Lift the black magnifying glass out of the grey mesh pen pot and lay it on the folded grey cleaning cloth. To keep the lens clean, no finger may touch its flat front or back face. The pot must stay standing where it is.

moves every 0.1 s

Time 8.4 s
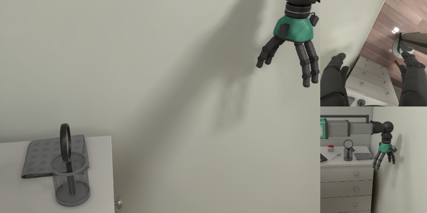C530 R583604483500600500562500421126t518426647i518574647m482574647r482426647e588542458

Rt500501500i500499500m500499500r500501500
R495500497500497501500t500509500i500491500m500491500r500509500
R487500493500493503500t500512500i500488500m500488500r500512500
R477500488500489505500i500492500m500492500r500508500
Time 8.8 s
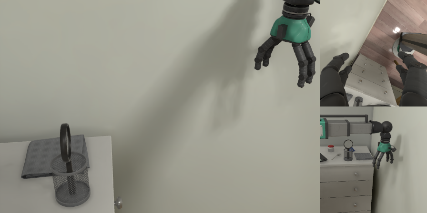C530 R579604480497600500567502426111t518436647i518564647m482564647r482436647e587542457

R468499484500485507500t500508502i500487503m500487503r500513503
R461499480500483508500t500498500i500498500m500498500r500502500
R458498478501483509500t500498499
R458497478501483510500t500499499i500503498m500503498r500497498
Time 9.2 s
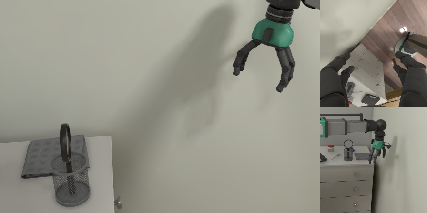C530 R561603471485599498583512445106t518437647i518559648m482559648r482441648e579542450

R458497479502483510500t500510501i500486501m500486501r500514501
R457496479502483510500t500525501i500464499m500464499r500536499
R458495478503484510500t500499499i500503499m500503499r500497499
R458495478503484510500
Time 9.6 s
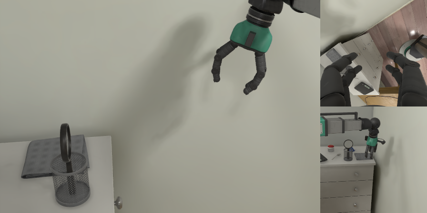C530 R542601462471596497591526469080t518448648i518545648m482545648r482455648e570542442

R458494478504484510500
R458494479505484510500
R458493478505484510500t500499500
R458492478505485510500
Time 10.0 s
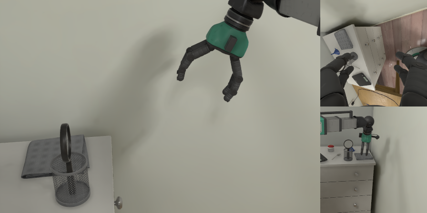C530 R523598452459591495591541494105t518439646i518560647m482560647r482440647e561542434

R458492478506485510500
R458491478507485510500
R458490478507486511500
R458489478507486511500
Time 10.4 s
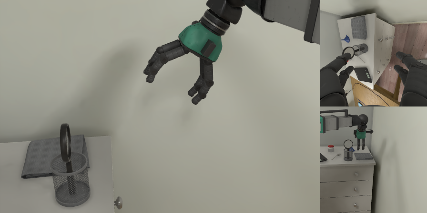C530 R506595443448585494584552516105t518439646i518560646m482560647r482440646e551542426

R458489479508486510500
R457489479509486510500
R457488478509487511500
R459488479509487511500
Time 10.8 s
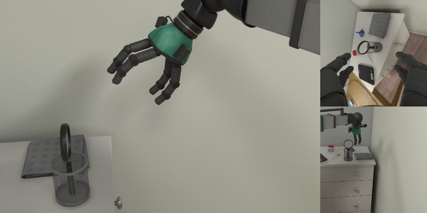C530 R487590433437577492569560540105t518439646i518560646m482560646r482440646e541542418

R461488480510487510500
R465489482511487509500
R471490484512487508500
R478492489512487507500
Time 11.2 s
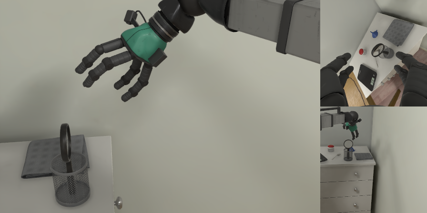C530 R470585424428569491548559565105t518439646i518560646m482560646r482440646e532542412

R485494493513487505500
R492497496517484504500
R497498498523479504500
R500499500530473504500
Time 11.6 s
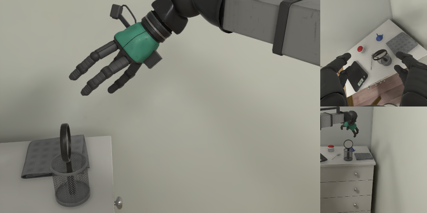C530 R467583422426567491522537590105t518439646i518560646m482560646r482440646e529542410

R500500500536468504500
R500500500538465505500
R500500500539464505500
R500500500540464505500
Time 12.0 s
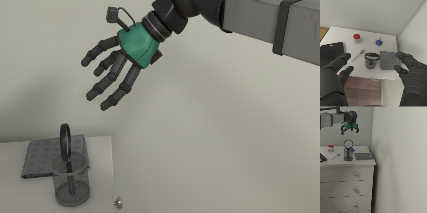C530 R467583422426567491470480593105t518439646i518560646m482560646r482440646e529542410

R500500500540464505500
R500500500539464505500
R500500500539464504500
R500500500540464504500
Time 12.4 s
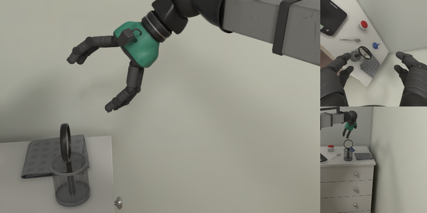C530 R467583422426567490435434538105t518439646i518560646m482560646r482440646e529542410

R500500500540464505500
R500500500539464505500
R500501500539464505500
R500500500540464505500
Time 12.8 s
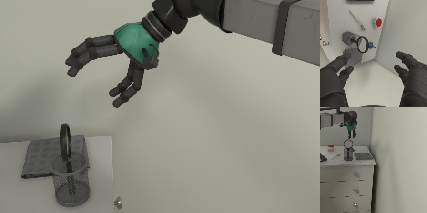C530 R467583422426567490439428468105t518439646i518560646m482560646r482440646e529542410

R500500500540464505500
R501500500540464505500
R500500500539465504500
R500500500536468504500
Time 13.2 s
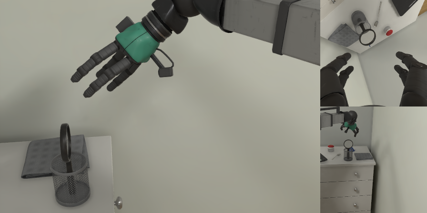C530 R467583422426567490484469406105t518439646i518560646m482560646r482440646e529542410

R500500500531472504500
R500501500523479503500
R500501500514487502500
R500500500507494501500
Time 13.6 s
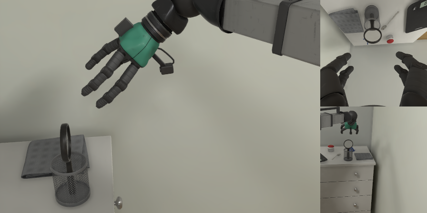C530 R467583422426567490512499401105t518439646i518560646m482560646r482440646e529542410

hold
hold
R500500500500500500500
R500504500e500504500
R500510500e500510500
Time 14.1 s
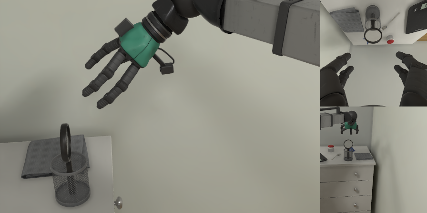C530 R467584422426567491513500401105t518439646i518560646m482560646r482440646e529543410

R500516500e500516500
R500522500e499519500
R500527500e497522500
R500528500e497522500
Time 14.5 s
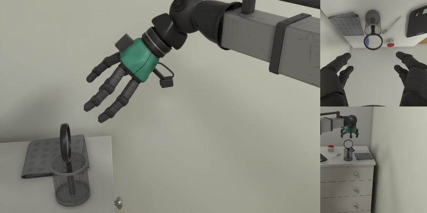C530 R467593422427568491513500401105t518439646i518560646m482560646r482440646e529551410

R500526500e498522500
R500526500e499521501
R500525500e499521501
R500525500e499521501
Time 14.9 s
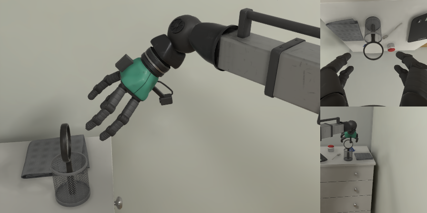C530 R467603422427568491513500401105t518439646i518560646m482560646r482440646e529561410

R500525500e499521501
R500525500e499521501
R500525500e499521501
R500525500e499521501
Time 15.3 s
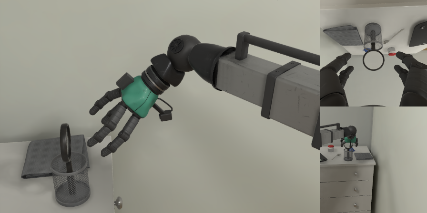C530 R467613422427568491513500401105t518439646i518560646m482560646r482440646e529571410

R500524500e500521501
R500521500e501521501
R500515500e502517501
hold
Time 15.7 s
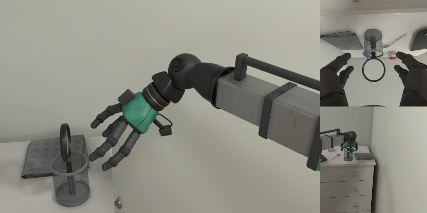C530 R467621422427567491513500401105t518439646i518560646m482560646r482440646e529581410

hold
hold
hold
R491500500
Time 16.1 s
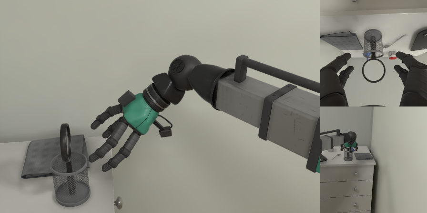C530 R467622422426567491513500401105t518439646i518560646m482560646r482440646e529581410

R481500499
R473501498
R471500497
R476500497
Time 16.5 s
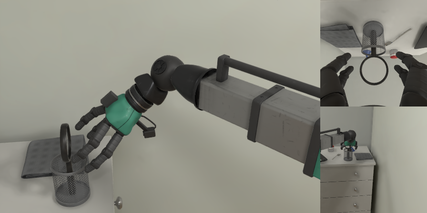C530 R456622421426567491513500401105t518439646i518560646m482560646r482440646e520581410

R485500499
R493499499
hold
R500500500
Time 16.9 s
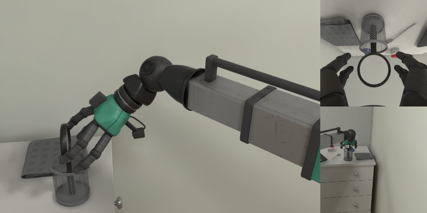C530 R452622421426567491513500401105t518439646i518560646m482560646r482440646e516581410

hold
Rt500506500i500495500m500495500r500505500
Rt500514500i500488500m500488500r500512500
Ri500488500m500488500r500512500
Ri500488500m500488500r500512500
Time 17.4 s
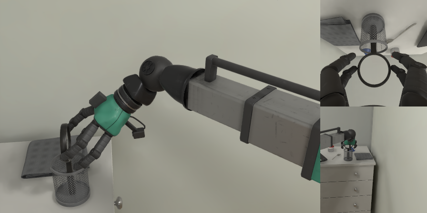C530 R452622421426567491513500401082t518452647i518550646m482550646r482450646e516581410

Rt500503500i500495500m500495500r500505500
Rt500502500i500495500m500499500r500501500
Rt500505500i500495500
Rt500497500m500495500r500505500
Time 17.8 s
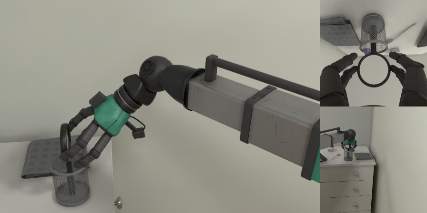C530 R452622421426567491513500401073t518455647i518544646m482549646r482451646e516581410

Rt500506500i500484499m500481499r500519499
Rt500516498i500470494m500466495r500534495
Rt500526496i500463489m500456490r500544490
Rt500518497i500475492m500459491r500541491
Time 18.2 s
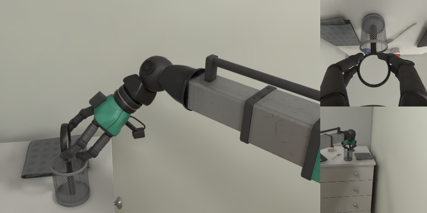C530 R452622421426567491513500401031t518470645i518517642m482546646r482454647e516581410

Rt500489502i500524505m500493500r500506500
Rr500507500
Rm500491500r500509500
Rt500495500m500489500r500511500
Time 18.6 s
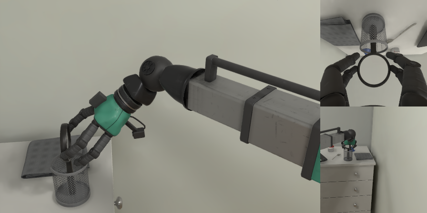C530 R452622421426567491513500401063t518460647i518539647m482547647r482453647e516581410

Rm500488500r500512500
Rm500487500r500513500
Rm500486499r500515499
Rm500484499r500516499
Rm500483499r500517499
R500499500m500482499r500518499
R500496500m500481499r500519499e500496500
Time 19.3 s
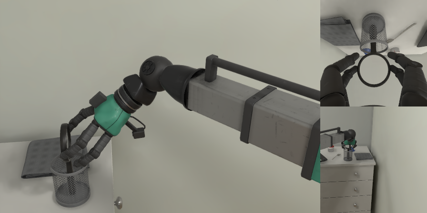C530 R452622421426567491513500401065t518459647i518541647m482547647r482453647e516581410

R500490500m500480498r500520498e500490500
R500482500m500479498r500521498e500483500
R500476500m500478498r500522498e501479500
R500471500m500477497r500523497e503478500
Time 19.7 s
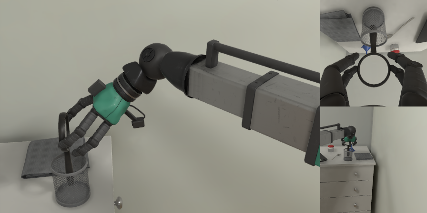C530 R452613421426566491513500401065t518459647i518541647m482547647r482453647e516574410

R500471500m500476497r500524497e503478500
R500474500m500475497r500525497e501479500
R500476500m500474497r500526497e501479500
R500475500m500473496r500527496e501479500
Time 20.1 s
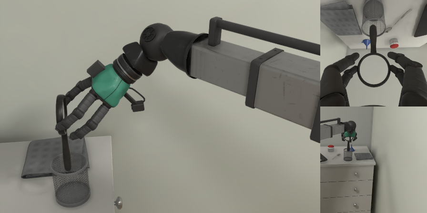C530 R452603421425566490513500401065t518459647i518541647m482547647r482453647e516564410

R500474500m500472496r500528496e501479499
R500475500m500471496r500529496e501479499
R501477500m500470495r500530495e500479499
R501482500m500469495r500531495e498479499
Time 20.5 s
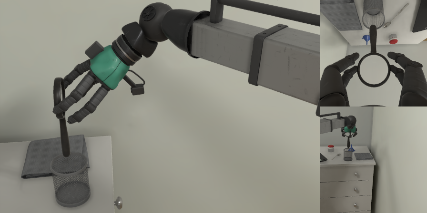C530 R452593421426566491513500401065t518459647i518541647m482546647r482454647e516554410

R500489500m500468494r500532494e498487499
Rm500467494r500533494
Rm500466494r500534494
Rm500465493r500535493
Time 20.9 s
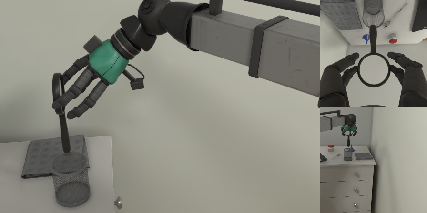C530 R452592421426567491513500401065t518459647i518541647m482546646r482454646e516550410

Rm500464493r500536493
Rm500463493r500537493
R499500503499502500500m500462492r500538492
R497500508497506500500m500461492r500539492
R494500515494511500500m500460491r500540491
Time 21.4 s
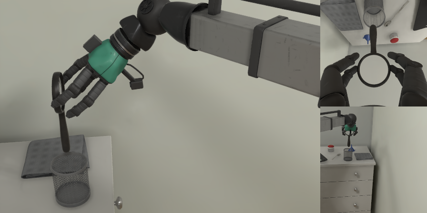C530 R451592423426567492508498400065t518459647i518541647m482546646r482454646e515551411

R492500522492515500500
R490501527492517500500m500459490r500541490
R489501529492517500500m500458490r500542490
R488501530492518500500m500457490r500543490
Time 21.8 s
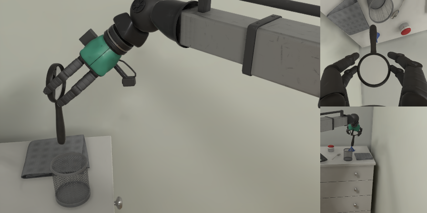C530 R447592434426567502484486402065t518459647i518541647m482546646r482454646e511551416

R488500530493518500500
R489500529493518500500m500456490r500544490
R489500528492517500500
R490500525492517501500
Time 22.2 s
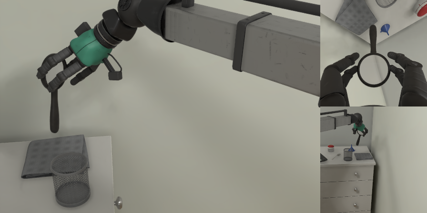C530 R441592448428568514459474413065t518459647i518541647m482546647r482454646e504551422

R492500521491517502500
R494500515490516503500
R496500511488515503500
R498500506486516504500
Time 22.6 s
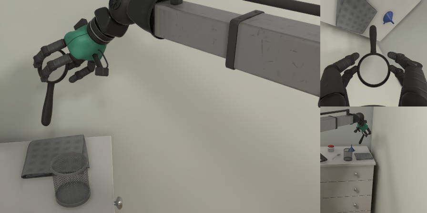C530 R438593455430568521440460430065t518459647i518541647m482546647r482454646e500551426

R499499502482519506500
R500499500477523508500
R500500500472527509500
R501500500469531510500
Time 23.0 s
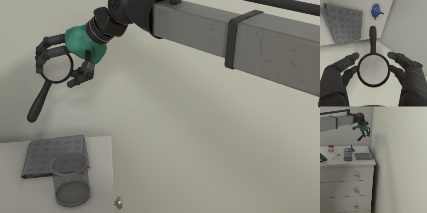C530 R438593456430568521429439464065t518459647i518541647m482546647r482453647e500551426

R500500500467533511500
R500500500465534511500m500457489
R500500500465534511500
R501499500465534511500
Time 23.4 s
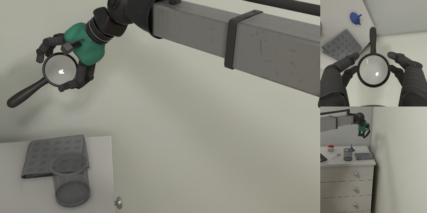C530 R438593456430568522444429543065t518459647i518541647m482546647r482453647e500551426

R500499500465534512500
R500500500465534511500
R500500499465534511500
R500499499468532510500
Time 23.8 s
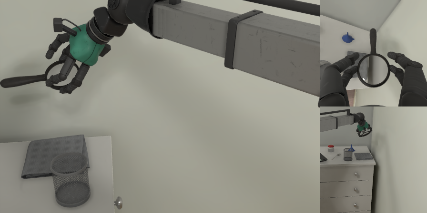C530 R438593456430568521491462592065t518459647i518541647m482546647r482453647e500551426

R500499500473527509500
R500500500478521507500
R501500500484516505500
R501500500490510503500
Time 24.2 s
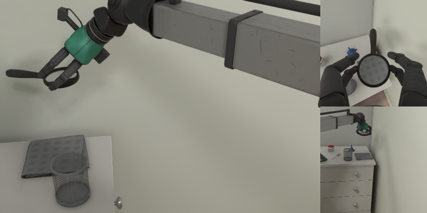C530 R438593456430568521526496597065t518459647i518541647m482546647r482453647e500551426

R500499500496504502500
hold
R500500500500500500500
hold
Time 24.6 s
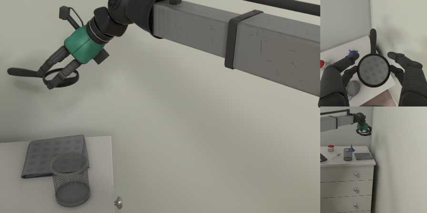C530 R438592456430568521529500596065t518459647i518541647m482546647r482453647e500551426

hold
hold
R500501500
R500504500e501505500
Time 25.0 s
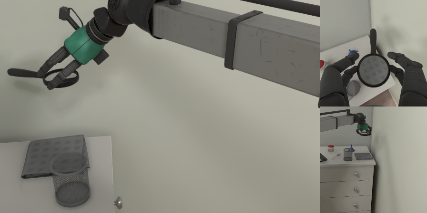C530 R438593456430568521529500596065t518459647i518541647m482546647r482453647e500551426

R500510500e501510499
R501515500e501516499
R501520500e500519500
R500524500e499521500
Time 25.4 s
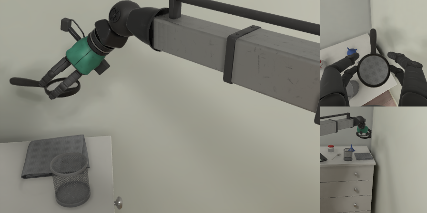C530 R438599456430568521529500596065t518459647i518541647m482546647r482453647e500557426

R500528500e497522501
R500527500e498522500
R500526500e499521500
R500525499e500521500
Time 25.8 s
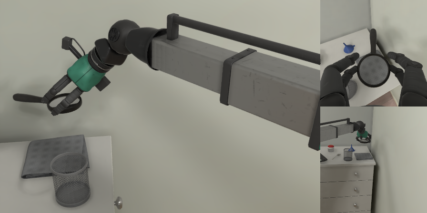C530 R438611456431570521529500596065t518459647i518541647m482546647r482453647e499567426

R500524499e501521499
R501525500e500521500
R501525500e500521500
R500524500e500521500
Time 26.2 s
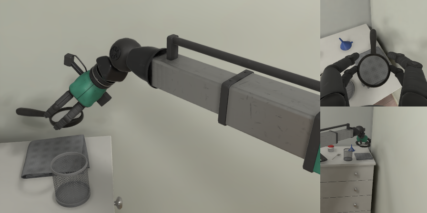C530 R438621456431570521529500596065t518459647i518541647m482546647r482453647e499577426

R500524500e500521500
R500525500e500521500
R500525500e499521500
R500525500e500521500
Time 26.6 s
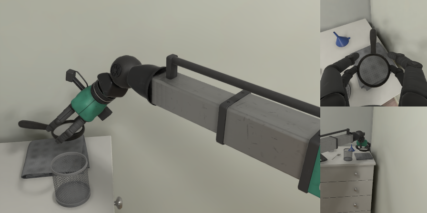C530 R438631456431570521529500596065t518459647i518541647m482546647r482453647e499587426

R501524500e500521500
R501525500e500521500
R500524500e500521500
R500523500e500521500
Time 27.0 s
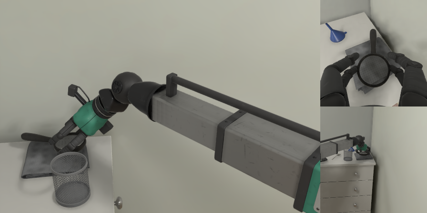C530 R438641456431569521529500596065t518459647i518541647m482546647r482453647e499597426

R500519500e502521499
R500514500e502517499
R500507500e501509499
hold
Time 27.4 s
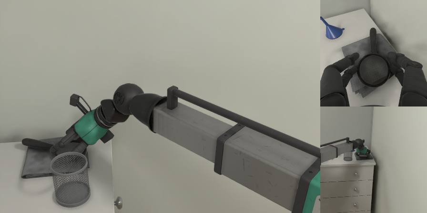C530 R438646456430568521529500596065t518459647i518541647m482546647r482453647e500604426

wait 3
Rt500491500i500509500m500464493r500537493
Rt500483500i500517500m500472498r500529498
Rt500480500i500524500m500483503r500519503
Rt500477500i500526499m500490507r500511507
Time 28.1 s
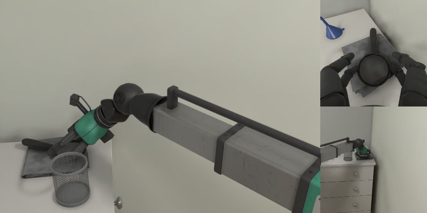C530 R438646456430568521529500596096t518444647i518556647m482547648r482453648e500604426

Ri500518499m500498507r500502507
Rm500504504r500496504
Rt500494499m500509501r500492501
Rm500513498r500487498
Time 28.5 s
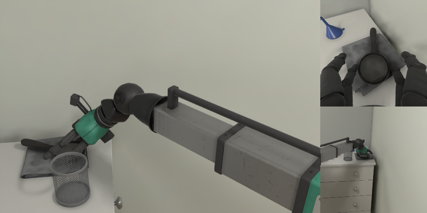C530 R438646456430568521529500596126t518427647i518574646m482551654r482450654e500604426

Rt500499500m500516497r500484497
R500500500m500516495r500483495
Rm500514494r500486494
Rm500511494
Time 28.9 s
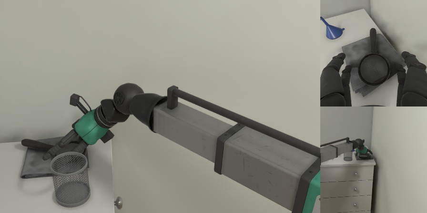C530 R438646456430568521529500596126t518426647i518574646m482568650r482431650e500604426

Rm500506496
hold
hold
R500499500
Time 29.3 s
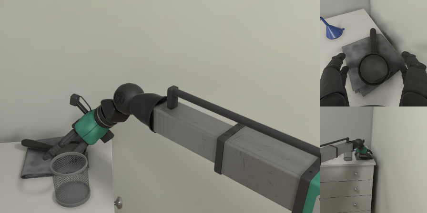C530 R438646456430568521529500596126t518426647i518574646m482574646r482427647e500604426

R500494500r500499500e500494500
R500486500e500486500
R500478500e501481499
R500473500e502478499
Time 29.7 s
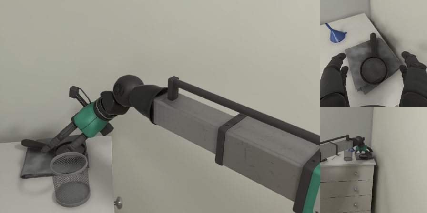C530 R438641456430568521529500596126t518426647i518574646m482574646r482426647e500599426

R500471500e503478499
R500473500m500500501e502478499
R500476500e500479500
R500475500e500479499
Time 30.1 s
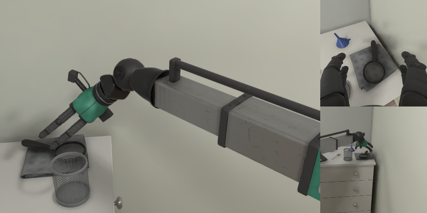C530 R438629456429567522529500596126t518426647i518574646m482575647r482426647e500589426

R500475500m500499500e501479499
R500478500e499479500
R500485500e497482501
hold
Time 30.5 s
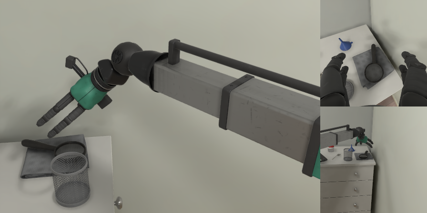C530 R438621456430568521529500596126t518426647i518574646m482574647r482426647e500579426

hold
hold
hold
hold
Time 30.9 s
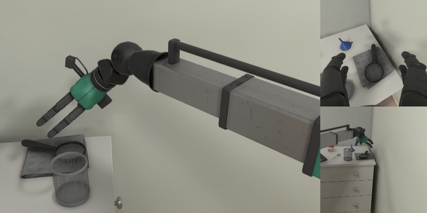C530 R438621456430568521529500596126t518426647i518574646m482574647r482426647e500579426

hold
hold
hold
hold
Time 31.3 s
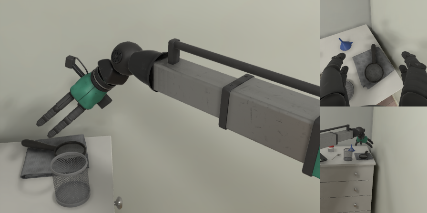C530 R438621456430568521529500596126t518426647i518574646m482574647r482426647e500579426

done
